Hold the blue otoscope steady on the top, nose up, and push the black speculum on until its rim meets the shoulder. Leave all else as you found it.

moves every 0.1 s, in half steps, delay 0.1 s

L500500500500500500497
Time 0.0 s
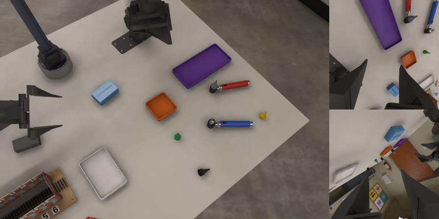C564 R435661331592534519498456590075 L509654389523593472494472404075

L505498479495498503500
L511496450490494510494
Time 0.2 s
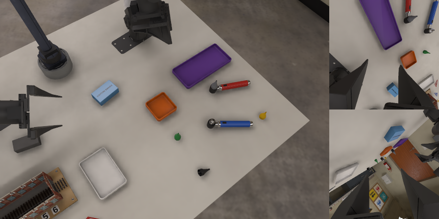C564 R435661331592534519498456590075 L509654389523593472494472404072

L520502407486490518500
L528506364480486527493
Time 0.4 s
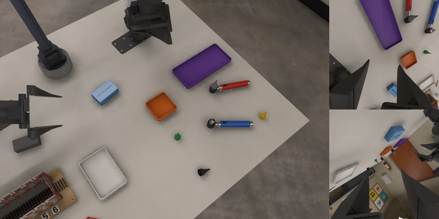C564 R435661331592534519498456590075 L510655388522594473495474404066

L534506331472482533500
L535504312467478536493
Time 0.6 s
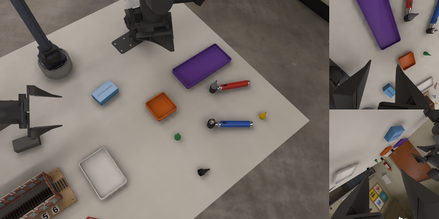C564 R435661331592534519498456590075 L512657381516596475500475403059

L537504304464476538500
L539508300466476542494
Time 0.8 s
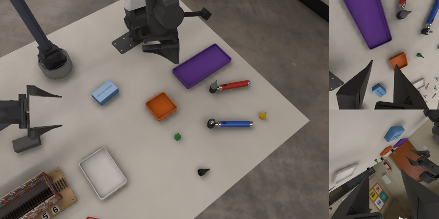C564 R435661331592534519498456590075 L514659370510596473506472404052

L539508300466476542500
L538510303469476542493
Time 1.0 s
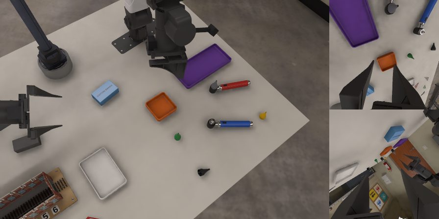C564 R435661331592534519498456590075 L517661357503595469514469406046

L536512307471476545500
L534516311474476546496
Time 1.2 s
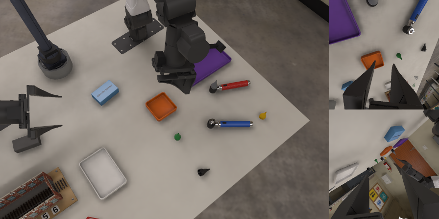C564 R435661331592534519498456590075 L521663344496593464521466409039

L531520323480476548500
L523526336488476553500
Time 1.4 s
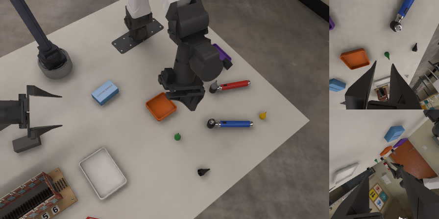C564 R435661331592534519498456590075 L524664331489591459529464411035

L518530347492478555500
L515532359497478554500
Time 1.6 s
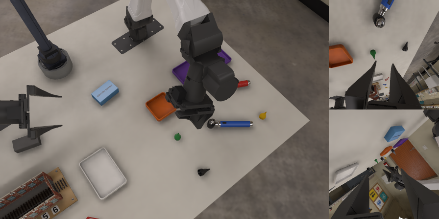C564 R435661331592534519498456590075 L527666318483588455536463414035

L509536383500480552500
L504536406502484548500
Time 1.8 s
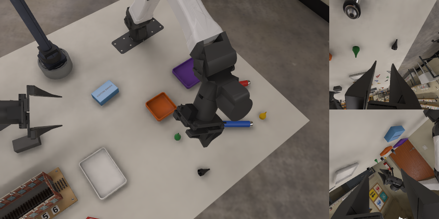C564 R435661331592534519498456590075 L530667306476584451543464417035

L496548439506488540500
L491562467508490531500
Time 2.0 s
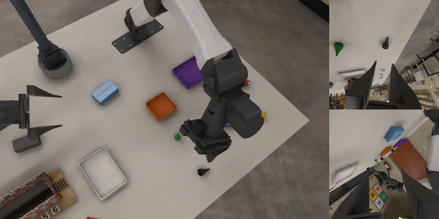C564 R435661331592534519498456590075 L531669297471581448548466419035

L489568488
L488566501508494519500
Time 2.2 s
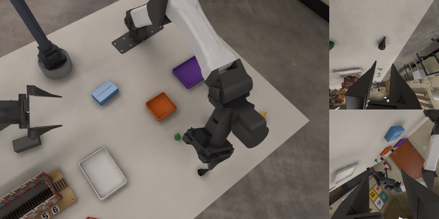C564 R435661331592534519498456590075 L531672294468579448551469420035

L493554500
L494548499
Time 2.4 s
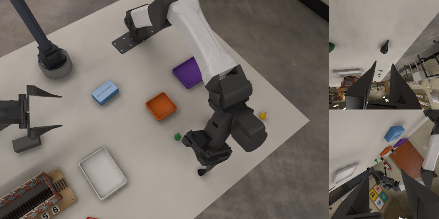C564 R435661331592534519498456590075 L530674294466579450553472420035

L496544501
hold
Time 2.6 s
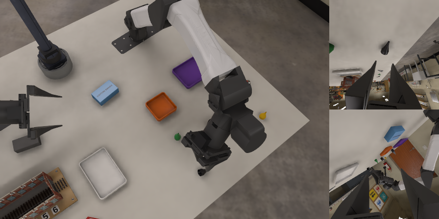C564 R435661331592534519498456590075 L530675294465579449553472420035

hold
hold
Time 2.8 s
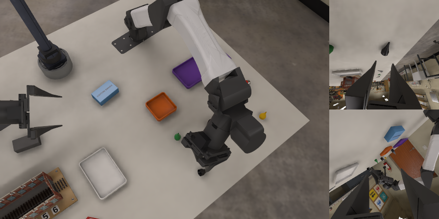C564 R435661331592534519498456590075 L530676294465579449553472420035

L498536501
L495548496503502500500
L494562492504504495497
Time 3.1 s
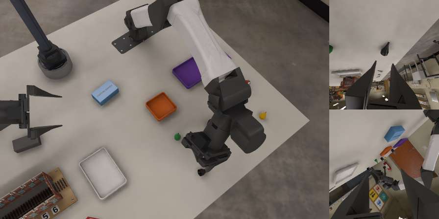C564 R435661331592534519498456590075 L530676294465579449553471420035

L492574489
L495578489507500495500
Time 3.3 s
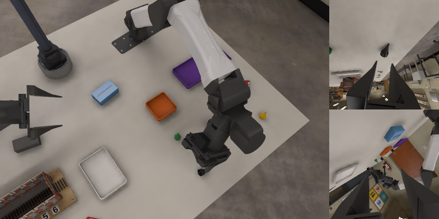C564 R435661331592534519498456590075 L530678294465579449552471420032

L495574489
L494568492
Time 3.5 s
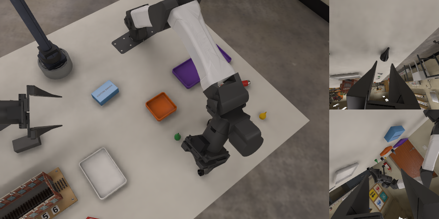C564 R435661331592534519498456590075 L529681293466579449552471420032

L495560493
L498552497
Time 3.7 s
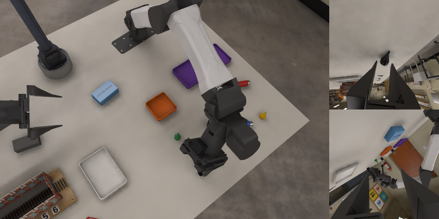C564 R435661331592534519498456590075 L529683292466579450551471419032

L499548498
hold
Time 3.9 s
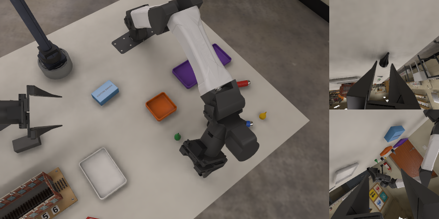C564 R435661331592534519498456590075 L529684291466579449551470419032

hold
hold
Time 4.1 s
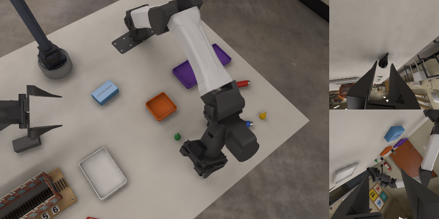C564 R435661331592534519498456590075 L529684291467579449551469420032

L491538504506498505500
L485536503505500511500
L482536503
L481536504507500513500
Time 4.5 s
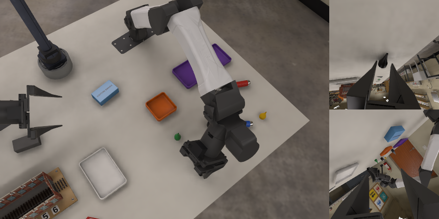C564 R435661331592534519498456590075 L529684291467579449551469420032

L482536503
L482534503
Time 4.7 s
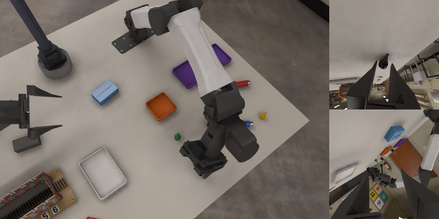C564 R435661331592534519498456590075 L529684291466579449551470420032

hold
hold
L490520503505500507497
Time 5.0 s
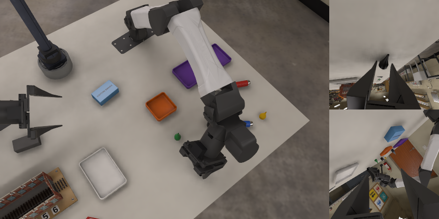C564 R435661331592534519498456590075 L529685291466579449551470420032

L493512500502500503500
L494510499502500503497
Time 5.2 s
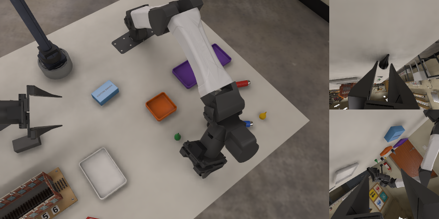C564 R435661331592534519498456590075 L529685291465579449551470420029

hold
L494510499502500503497
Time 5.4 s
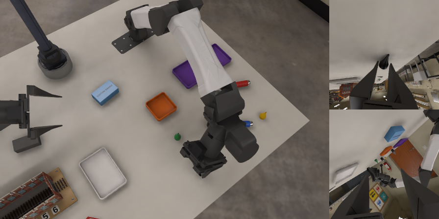C564 R435661331592534519498456590075 L529685291466579449551470420026

hold
L494510499502500503497
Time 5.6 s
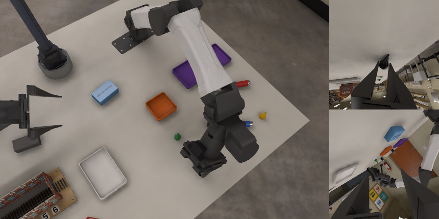C564 R435661331592534519498456590075 L529685291466579449551470420023

hold
L494510499502500503497
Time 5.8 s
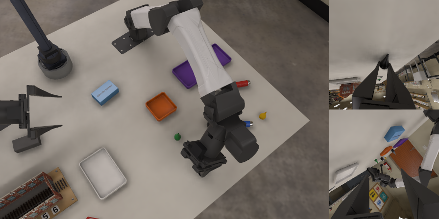C564 R435661331592534519498456590075 L529685291466579449551470420020

hold
L494510502502500503497
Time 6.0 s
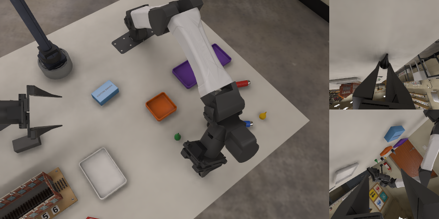C564 R435661331592534519498456590075 L529684291466579449551470420020

L494510502502500503497
L494510502502500503497
R503498498497500500497 L494504502501500502497
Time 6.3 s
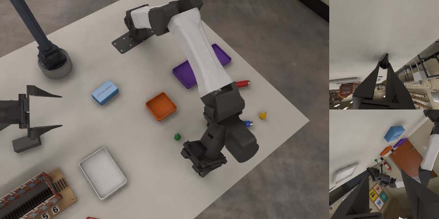C564 R435661331592534519498456590075 L529684291466579449551470420019

R516488491486498498500 L496466498498500501497
R531476485470494497493 L492430496497498502497
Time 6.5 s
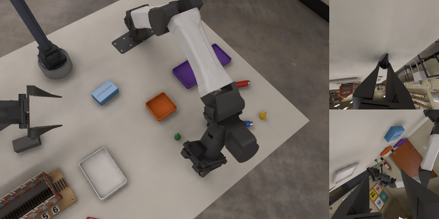C564 R435661331592534519498456590072 L529684291466579449551470420019

R547474476447488501500 L477424499505490514497
R560468470426480504492 L460428502515478528497
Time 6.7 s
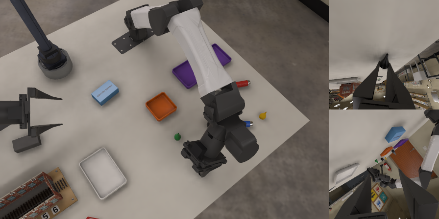C564 R436662331591536519498457590065 L529684291465579449551470419019

R570472460407474507500 L437442508528460549497
R574484452393470512493 L412466521542444569497
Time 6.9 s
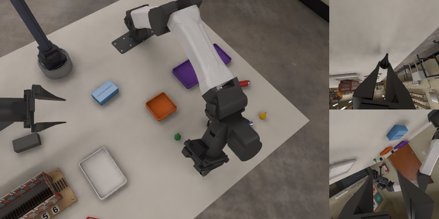C564 R440659330591538519493468595057 L529678290466578448554471421019

R576490445386464515500 L396490533554434582497
R577486443381458516492 L387508541565426591497
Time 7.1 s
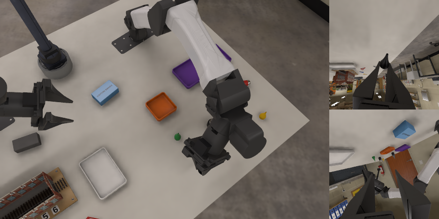C564 R446657329589543517487488598050 L526671289464576446563478426019

R576484441380454517500 L387514541573424595497
R573482443381448519493 L389504537575422594497
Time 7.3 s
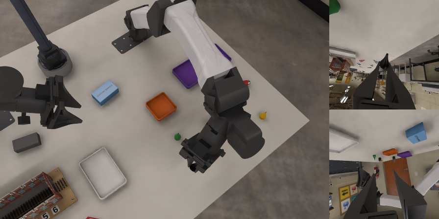C564 R452656326586549514478511597042 L520670291458574448576497435019

R570484447381444523500 L392486535574424590497
R570484447384440527495 L394470534570426585497
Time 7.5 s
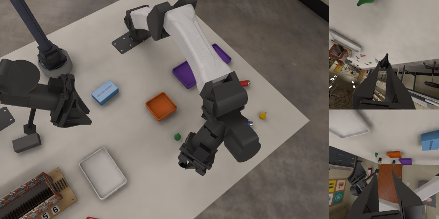C564 R459654323584554510467534588035 L513671293452573451584522450019

R569484448385438528500 L403468525565432577500
R567484450387434531500 L411474520558440571500
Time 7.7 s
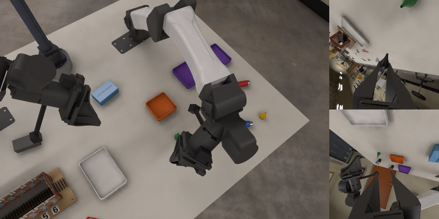C564 R465653320580559506455553572030 L507669295447571453585543468019

R564484449391434534500 L423472516550448560500
R562486449397434534500 L437462505538458549500
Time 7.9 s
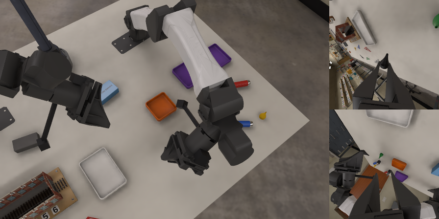C564 R470651317577564502444565552030 L502670298442569456579560489019

R553494454407436535500 L452454498527466537500
R546502462419442531500 L461446494517474530500
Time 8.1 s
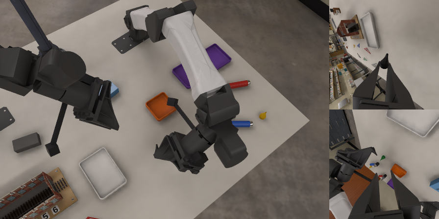C564 R476650314573568497435571528030 L497671299438567459572570506019

R553514474439454521500 L468448493511480522500
R563522482461468511500 L472452495506484518500
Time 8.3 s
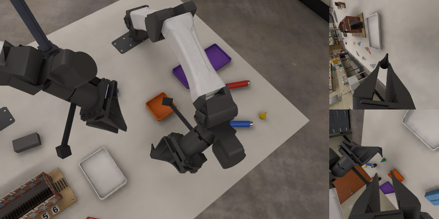C564 R480649312570571494429570505030 L495671299436565459566574516019

R561528486478480503500 L476456497502488513500
R556528485 L479458498500492510500
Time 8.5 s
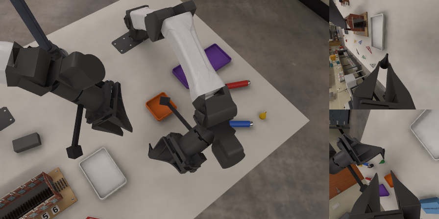C564 R483651311567574493426567490030 L494669299436564459562576521019

R547518486 L482460496
R542508490
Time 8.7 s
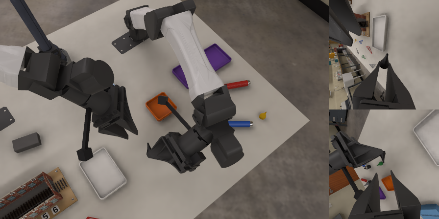C564 R486654311565575492425564486030 L493669300435564459560577525019

R539500492
R534496493
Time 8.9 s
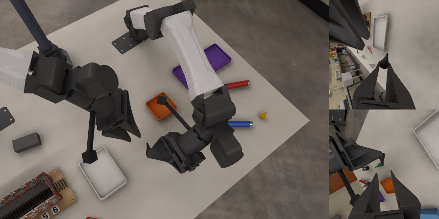C564 R487657310565575492424564484030 L493669300435564459559577526019

R530494493497498492500 L489464495492500503500
hold
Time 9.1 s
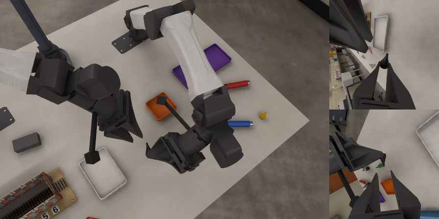C564 R489657310566575492425564484030 L492669299435564459558577526019

hold
L489464495
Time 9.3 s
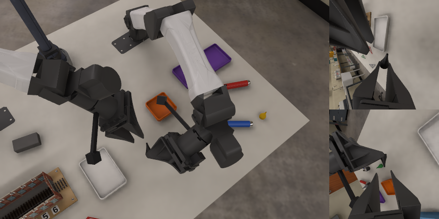C564 R489657310566575492425564484030 L492669299435563459558577526019

R521496495499500496500
R522514497498508501500
R526532499500514507497
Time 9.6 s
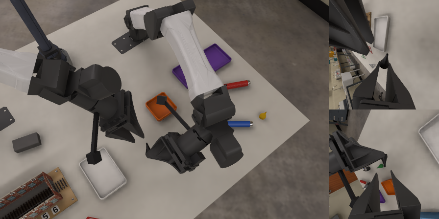C564 R489657310566574492425565484030 L492669299435563459558577526019

R536538499499518506500
R541536495500518500500
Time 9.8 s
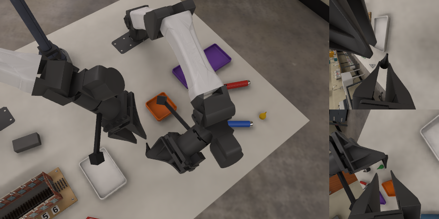C564 R491659310565575491425564485027 L492669299435563459558577526019

R536530496
R534522493499508496500
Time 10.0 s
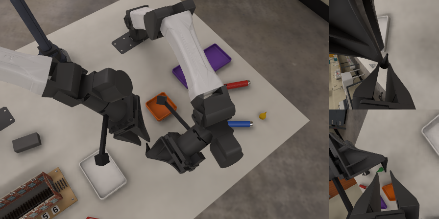C564 R493662310564576489423562487027 L492669299435563459558577526019

R533510491498504494500
R533502491
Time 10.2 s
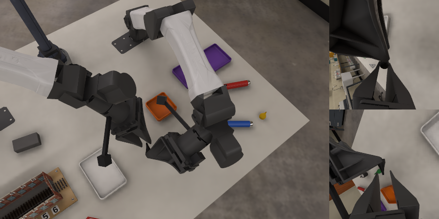C564 R494665310563577488422562488027 L492669299435563459558577526019

R529498492
hold
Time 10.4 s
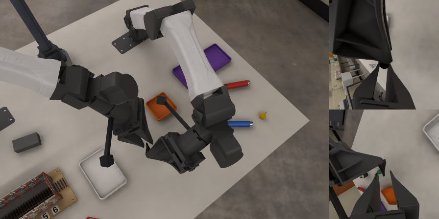C564 R495665309563577488422562489027 L492669299435563459558577526019

hold
hold
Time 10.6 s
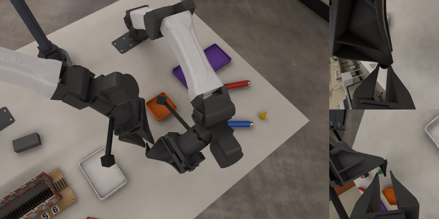C564 R496665309564576488423563489027 L492669299435563459558577526019

R506506501503500500500
R493514505506500505500
R490516507507500507500
R490518507
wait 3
R494510502503500505497
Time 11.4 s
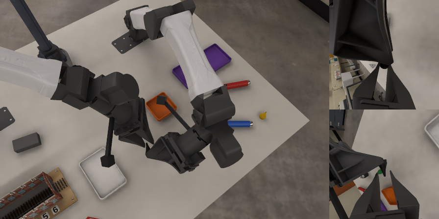C564 R496665310563577489423562489027 L492669299435563459558577526019

R496508501502500503497
R497506500501500502497
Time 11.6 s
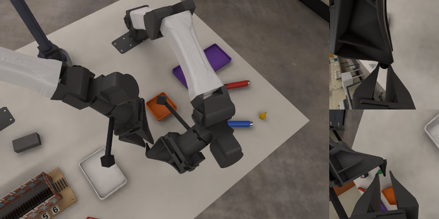C564 R496665310563577489423562489024 L492669299435563459558577526019

R497506500501500502497
R496506501501500502497
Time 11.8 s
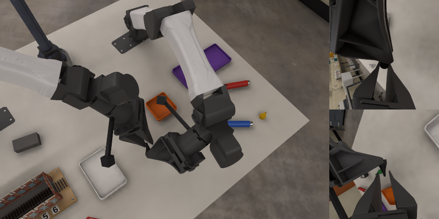C564 R496665310563577489423562489021 L492669299435563459558577526019

R496506501501500502497
R496506501501500502497
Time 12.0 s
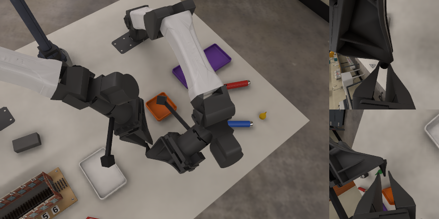C564 R496665310563577489423562489018 L492669299435563459558577526019

R496506501501500502497
R496506501502500503497
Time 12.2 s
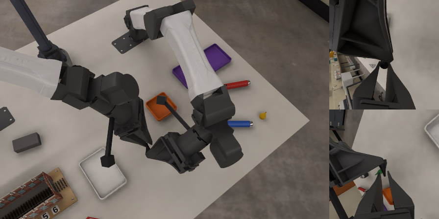C564 R496665310563577489423562489015 L492669299435563459558577526019

R497506500502500503497
R496506501501500502497
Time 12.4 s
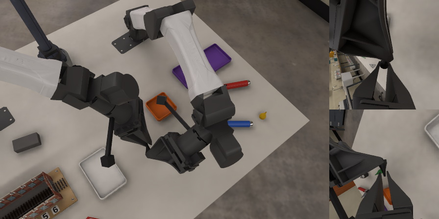C564 R496665310563577489423562489012 L492669299435563459558577526019

R496506501501500502497
hold
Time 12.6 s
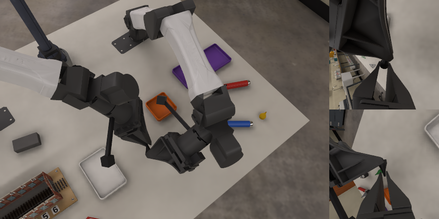C564 R495665310563577489422562489008 L492669299435563459558577526019

R497506500501500502497
hold
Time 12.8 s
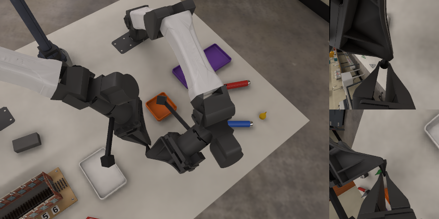C564 R495666310563577489422562489005 L492669299435563459558577526019

L490466497492500503521
L492474496494500502500
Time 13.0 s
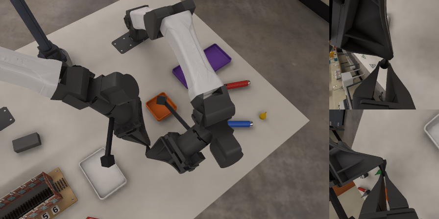C564 R495666310563577489422562489005 L492669299435563459558577526019

L493482497
L493484497496500501500
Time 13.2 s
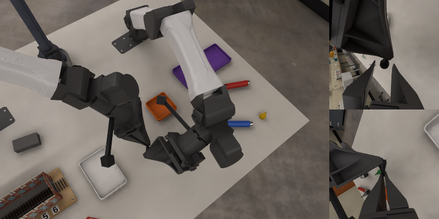C564 R495666310563577489422562489005 L492669299435563459558577526040

L498484497
L516482498500500503500
L541482503502500503500
L578478513513490501500
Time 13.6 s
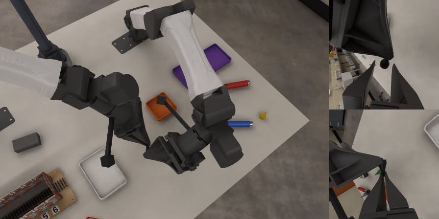C564 R495666310563577489422562489005 L493668300435563459558577526040

L613488530523476498500
L637500562536456496500
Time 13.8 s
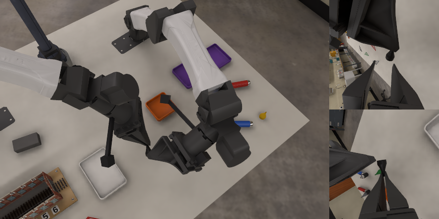C564 R495666310563577489422562489005 L498664298436563456559577525040

R501504502503500500500 L648506586544442493503
R520500510513506493500 L645508600553434494500
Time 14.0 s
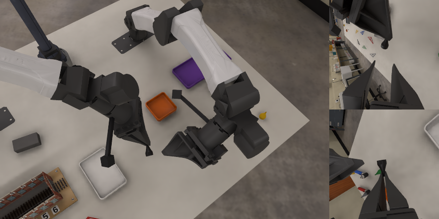C564 R495666310563577489422562489005 L508663301441566453556575535040

R543492523526516484500 L640502609556428496500
R570486536544530476500 L644496598553426494500
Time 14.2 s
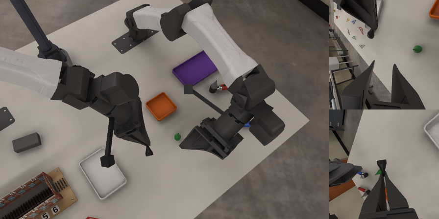C564 R495666310563577489422562490005 L519668308448572454549569553043

R597480546563542467500 L650498589551424493500
R611478559581552462500 L646504587551424496500
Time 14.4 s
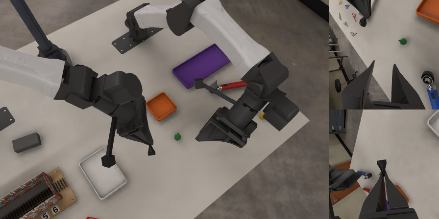C564 R499664311566575490425566500005 L530668315456577454540563567043

R617480567595556461500 L637504582548426495500
R618482565606560463500 L622504570542432497500
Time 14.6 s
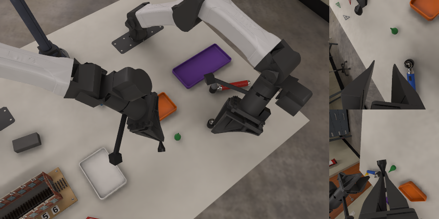C564 R507662313571570494432571519005 L541668321465582455528555579043

R619484563615560465500 L599522562540440501500
R617486561619558467500 L568550550533456506500
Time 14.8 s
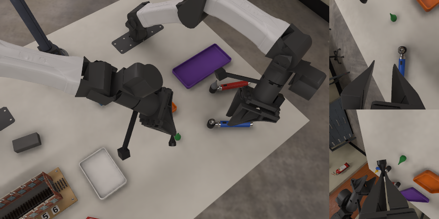C564 R515660317577564498443570543005 L550666326474586456516549586043

R611488563619552471500 L544570535526470506500
R604490563616544476500 L524556520517482503500
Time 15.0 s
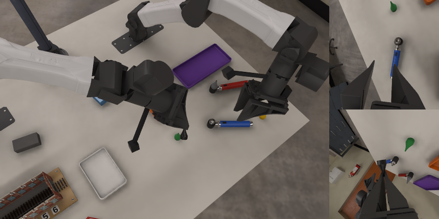C564 R523658320582557503456561566005 L556667329479588458507544589043

R596492559608536479500 L513534511509488499500
R584494548596530486500 L511522505504492495500
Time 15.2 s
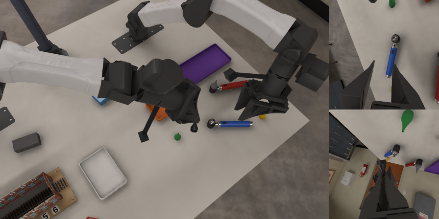C564 R530656324586550508466545583005 L557670331479589460503541591043

R570498539582522488500 L512514499
R555504529566516492500
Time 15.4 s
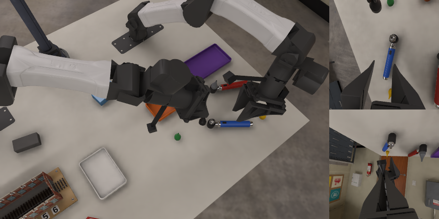C564 R535655328589545511474528592005 L557673331478590462502540592043

R541516523551512496500
R523542518536508502500
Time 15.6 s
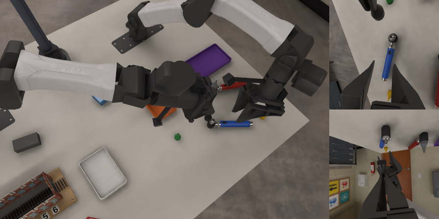C564 R539654329590541514478515596005 L557674331479590462501540592043

R509566513525504507500
R503570508
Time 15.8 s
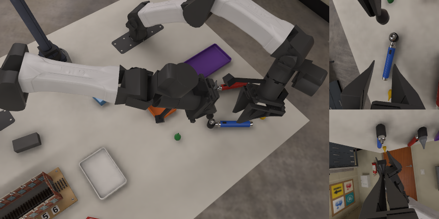C564 R540656331590541515480508598005 L557674331479590461502540592043

R501568504510500507500
hold
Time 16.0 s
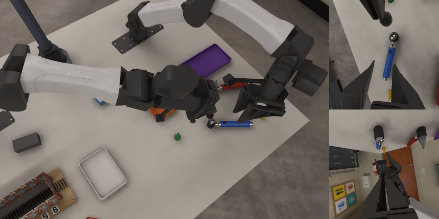C564 R540657331590540515481505598005 L557674331479590461502540592043

R501554502
hold
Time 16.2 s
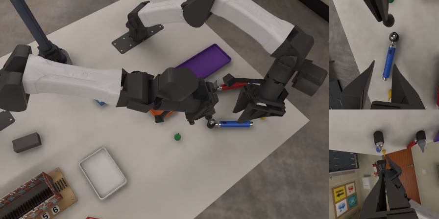C564 R540659331590541516481504598005 L557674331479590461502540592043

hold
R515528504503502498500 L510500503497494492500
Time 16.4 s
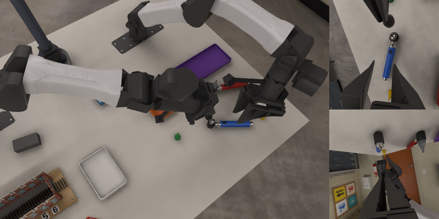C564 R540659331590541516481504598005 L557674331479590461502540592043

R526518506501504494500 L511514505496494491500
R532520507501504492500 L509526506495492489500
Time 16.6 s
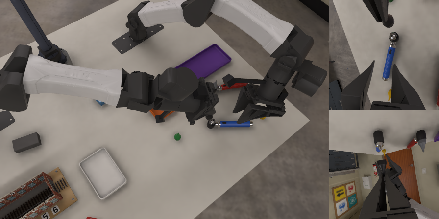C564 R540659331590540516481504598005 L557675331479590461501540592043

R536524506 L514530502492492486497
R534522503500504493500 L515530494492494486497
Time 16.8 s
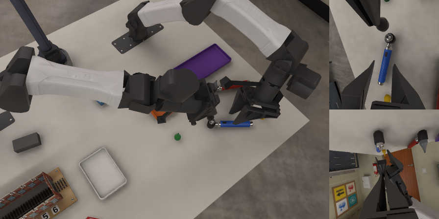C564 R542660332590540516481504598005 L556680332478590462500539592043

R530518503500504493500 L513530488493496487497
R525516504 L513532483496496488500
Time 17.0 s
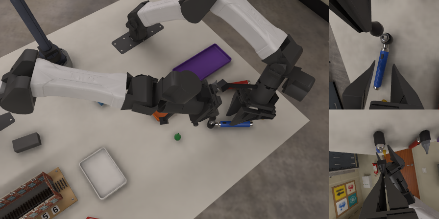C564 R543661332591539515481504598005 L555684333478590462500539592038

R522514504 L507534485499496491497
R521512505501504494500 L505532489501496494500
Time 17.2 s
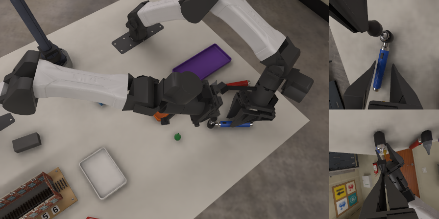C564 R544662332591539515482505598005 L555686332479590461500540592035

L504532492
hold
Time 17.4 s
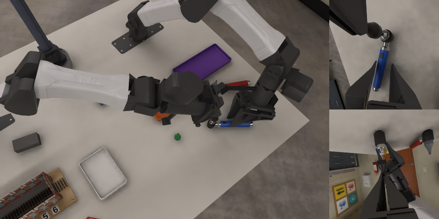C564 R545662332591538515482505598005 L555686332480590461500540592035

hold
hold
L505520487498500494497
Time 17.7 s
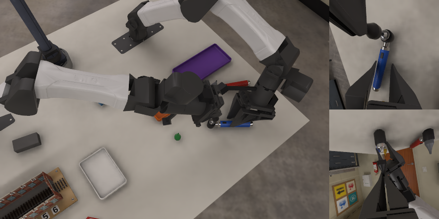C564 R545661332592537515482505598005 L555686332480590461499540592034

L504510482497502492500
L505508479494502492500
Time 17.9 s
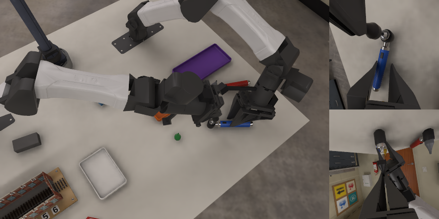C564 R545661332592537515482505598005 L555686332480590460499540592031

L506508478
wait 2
L513492473489502491500
L516478471483502490500
L518474470
L518474470483502490495
hold
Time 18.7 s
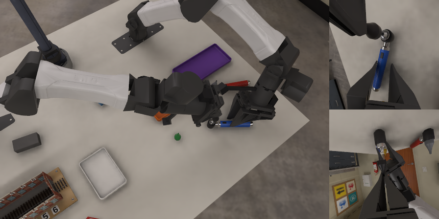C564 R545661332592537515482505598005 L555686331480589460500541591031

hold
L509476479
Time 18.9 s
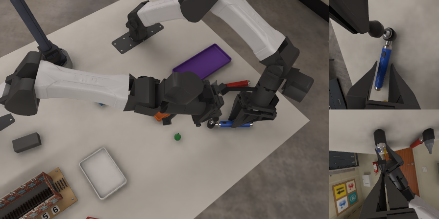C564 R545661332592537515482505598005 L556686330481589458500542591031

hold
hold
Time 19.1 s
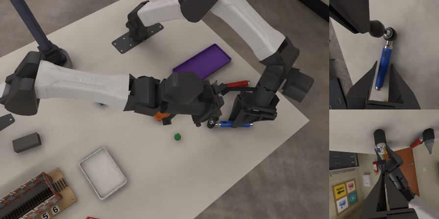C564 R545661332592537515482505598005 L556686330481589458500543590031

L508476480488500494495
hold
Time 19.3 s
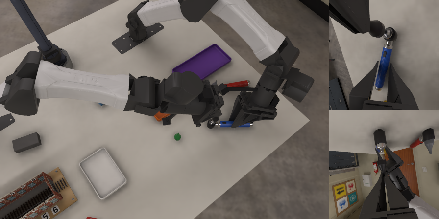C564 R545661332592537515482505598005 L556686330481589458500543590027

L509478481488500494495
hold
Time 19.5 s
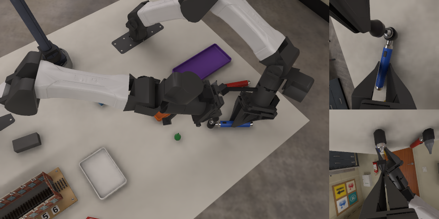C564 R545661332592537515482505598005 L557685330482589457500543590022

L504478485492500496495
hold
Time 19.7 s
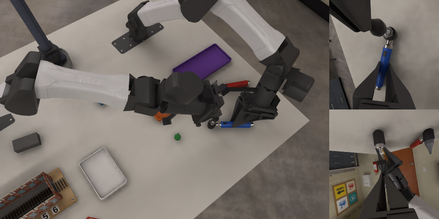C564 R545661332592537515482505598005 L557685330482588457501544590019

L504478485492500496495
hold
L502480486
L499488491496500498500
L495498496498500501500
L493500497500500503500
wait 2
R507530503502504503500
R503544500505504507500
R501552502
R501558502504504509500
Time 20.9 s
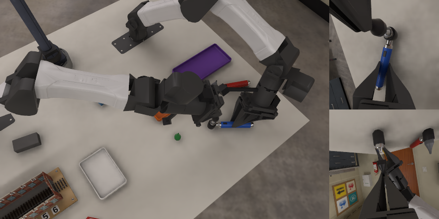C564 R545662332592537515482504598005 L557686330482588457501544590019

R501560502
R501562502
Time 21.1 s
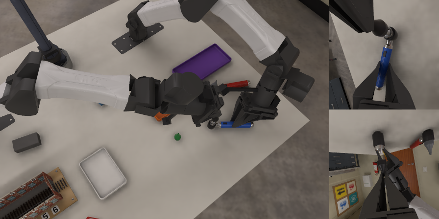C564 R545662332591538515482504598005 L557686330482588457501544590019

R500560500504502509500
R500554500
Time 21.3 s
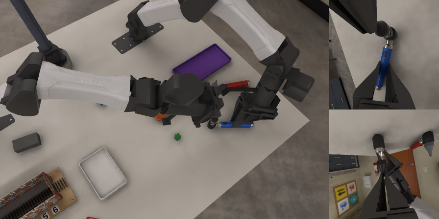C564 R545664332591539515482503598005 L557686330482588457501544590019

hold
R501546502502502506500
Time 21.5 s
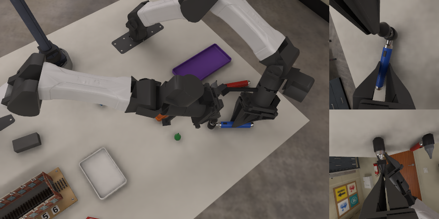C564 R545665332591539515482503598005 L557686330482588457501544590019

hold
hold
R504540499500500503500
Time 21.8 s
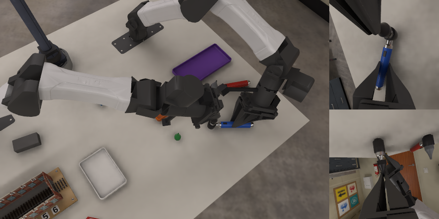C564 R545666332591539515483502598005 L557686330482588457501544590019

R506536498496498501500
R508536497
R508538497
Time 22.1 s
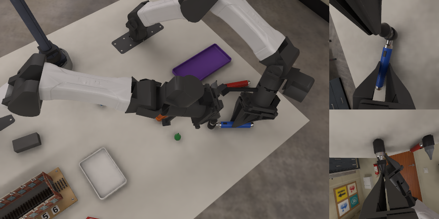C564 R545666332591539515482503598005 L557686330482588457501544590019

hold
R507540500
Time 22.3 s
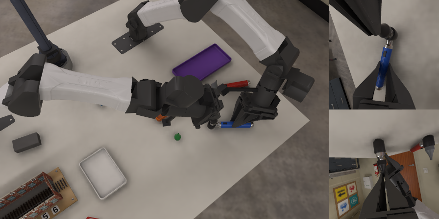C564 R545666332591539515482503598005 L557686330482588457501544590019

hold
R507534500
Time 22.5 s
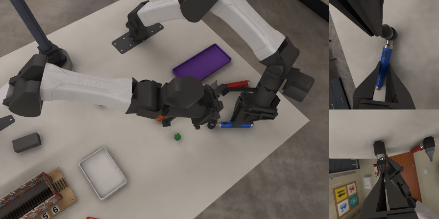C564 R545667332591540515482503598005 L557686330482588457501544590019

hold
hold
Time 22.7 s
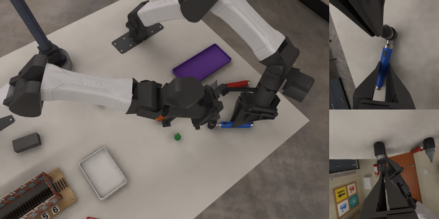C564 R545667332591540515482503598005 L557686330482588457501544590019

R500544500499500506500
R493556500500500510500
R487572499499500516500
R483586500500500520500
R477598499500500524500
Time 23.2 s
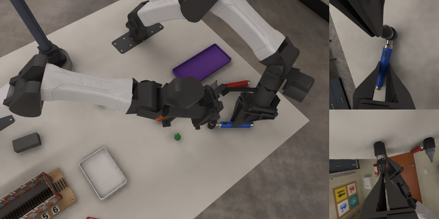C564 R545667332590540515482503598005 L557686330482588457501544590019

R474606499500500527500
R473606500
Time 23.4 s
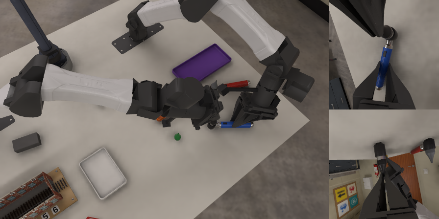C564 R545668332590540515482503598005 L557686330482588457501544590019

R473606500
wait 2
R460630499498500536500
R446662500500500544500
R420706498499500560500
R393754498499500577500
R364794499499500592500
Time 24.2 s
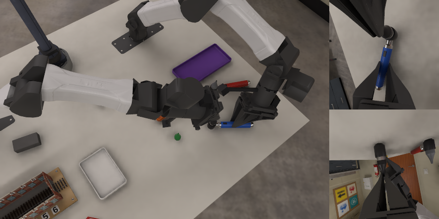C564 R545669332590541515482503598005 L557686330482588457501544590019

R331834498498502607500
R291872500498500627500
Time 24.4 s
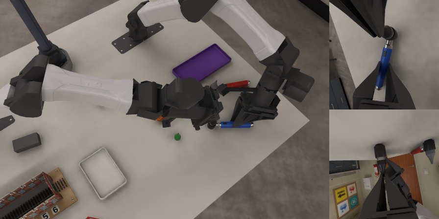C564 R545670332590541515482502598005 L557686330482588457501544590019

R255902501499500643500
R238910501498500652500
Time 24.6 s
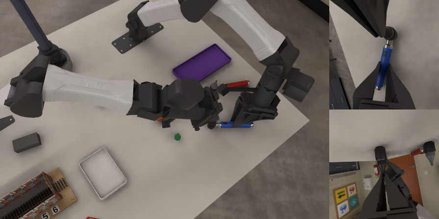C564 R544672333589543516482502598005 L557686330482589457501544590019

R236904499
R303834496498500617500
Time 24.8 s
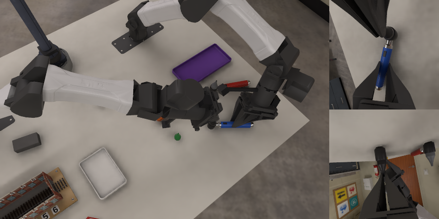C564 R544672333589543516481502598005 L557686330482589457501544590019

R381746492498502580500
R434658491498502548500
R477578492500502520500
R498498494499500498500
R512428496500500480500
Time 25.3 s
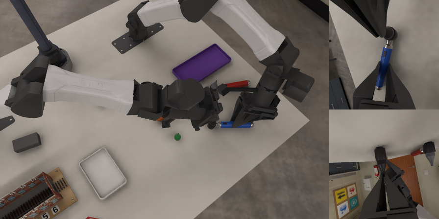C564 R545670332590541515482503598005 L557686330482589457501544590019

R513414498499500478500
R512424499500500480500
R506462501500500490500
R498500501500500500500
R496508501
R496508501501500502500
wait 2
R497506500501500502521
hold
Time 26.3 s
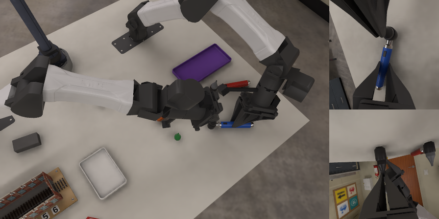C564 R545669332590541515482503598005 L557686330482589457501544590019

hold
R496506501
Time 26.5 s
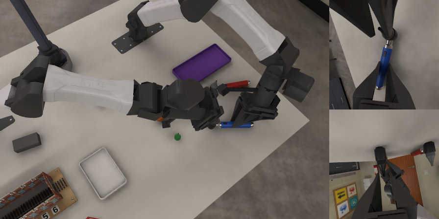C564 R545669332590541515482503598026 L557686330482589457501544590019

L493498497500500503514
hold
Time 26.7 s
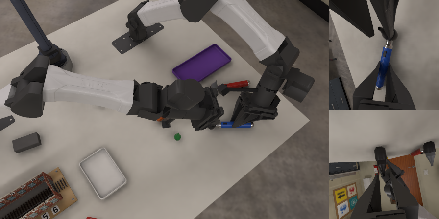C564 R545669332590541515482503598026 L557686330482589457501544590019

hold
hold
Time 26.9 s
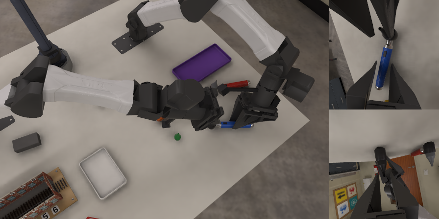C564 R545670332590541515482503598026 L557686330482588457501544590033

R494500499
R481478494498498501500
R464450491 L496492498
R447418488 L505464504496502498500
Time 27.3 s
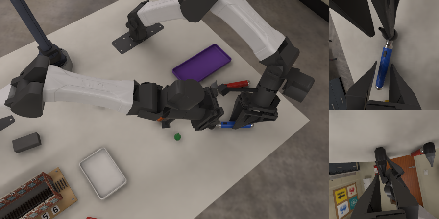C564 R545670332590542515482503598026 L557686330482588457501544590033

R443376486 L515430511492502496500
R450350484 L522404521
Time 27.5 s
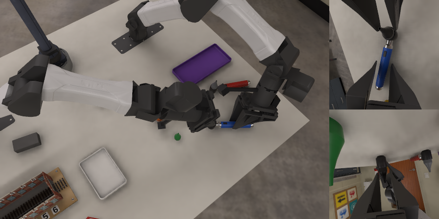C564 R541673331588546515482502598026 L557686330482588457501544590033

R457354484 L529388526
R459388487499496491500 L527404535494502499500
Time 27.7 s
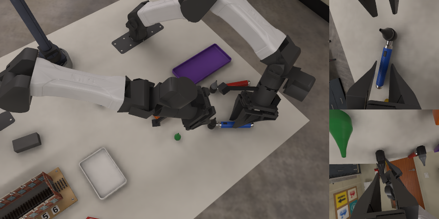C564 R537665331588545515482502598026 L558683331482589457501544590033

R459430490 L517432537500504507500
R461468494 L503452535
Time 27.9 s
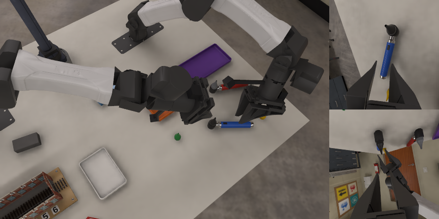C564 R536653330591539514483503598026 L561677332484588455501545589033

R464484494 L495464528
R468484496 L490484524
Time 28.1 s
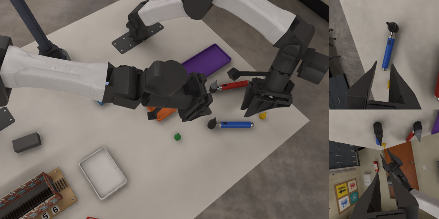C564 R534650329591539515483504598026 L564671334486588455501546589033

R472476495 L489498523505504514500
R477466495 L493502517
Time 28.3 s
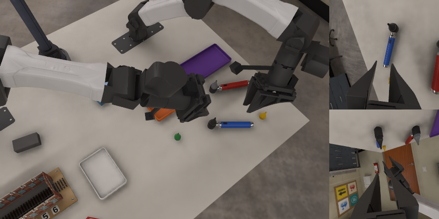C564 R533652329590541515482503598026 L564668336485588455502546589033

L497502512
L499502508
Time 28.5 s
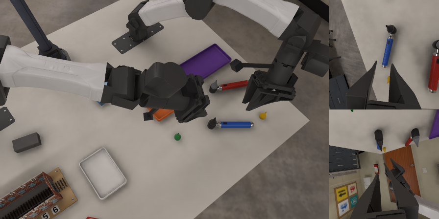C564 R532652329589543515482503598026 L563667337483588456501545590033

hold
hold
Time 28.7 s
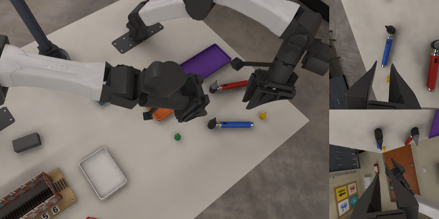C564 R532651329590542515482503598026 L563667337483588457501544590033

hold
hold
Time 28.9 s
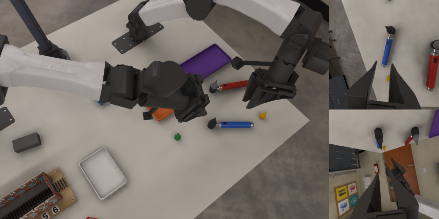C564 R532651329590542515482503598026 L563666338483588457501544590033

hold
hold
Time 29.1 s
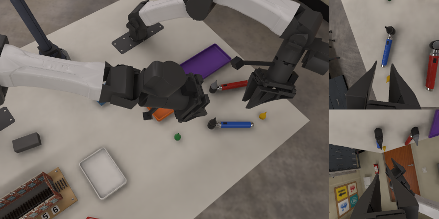C564 R532651329589542515482503598026 L563666338482589457501544590033

hold
hold
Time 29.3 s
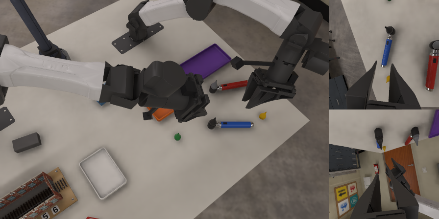C564 R532651329589542515482503598026 L563666338482589457501544590033

hold
hold
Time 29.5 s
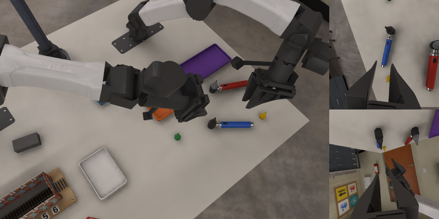C564 R532651329589542515482503598026 L563666338482589457501544590033

hold
hold
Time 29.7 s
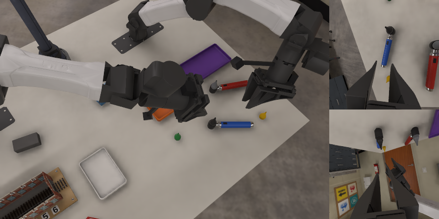C564 R532651329589542515482503598026 L563666338482589457501544590033

done
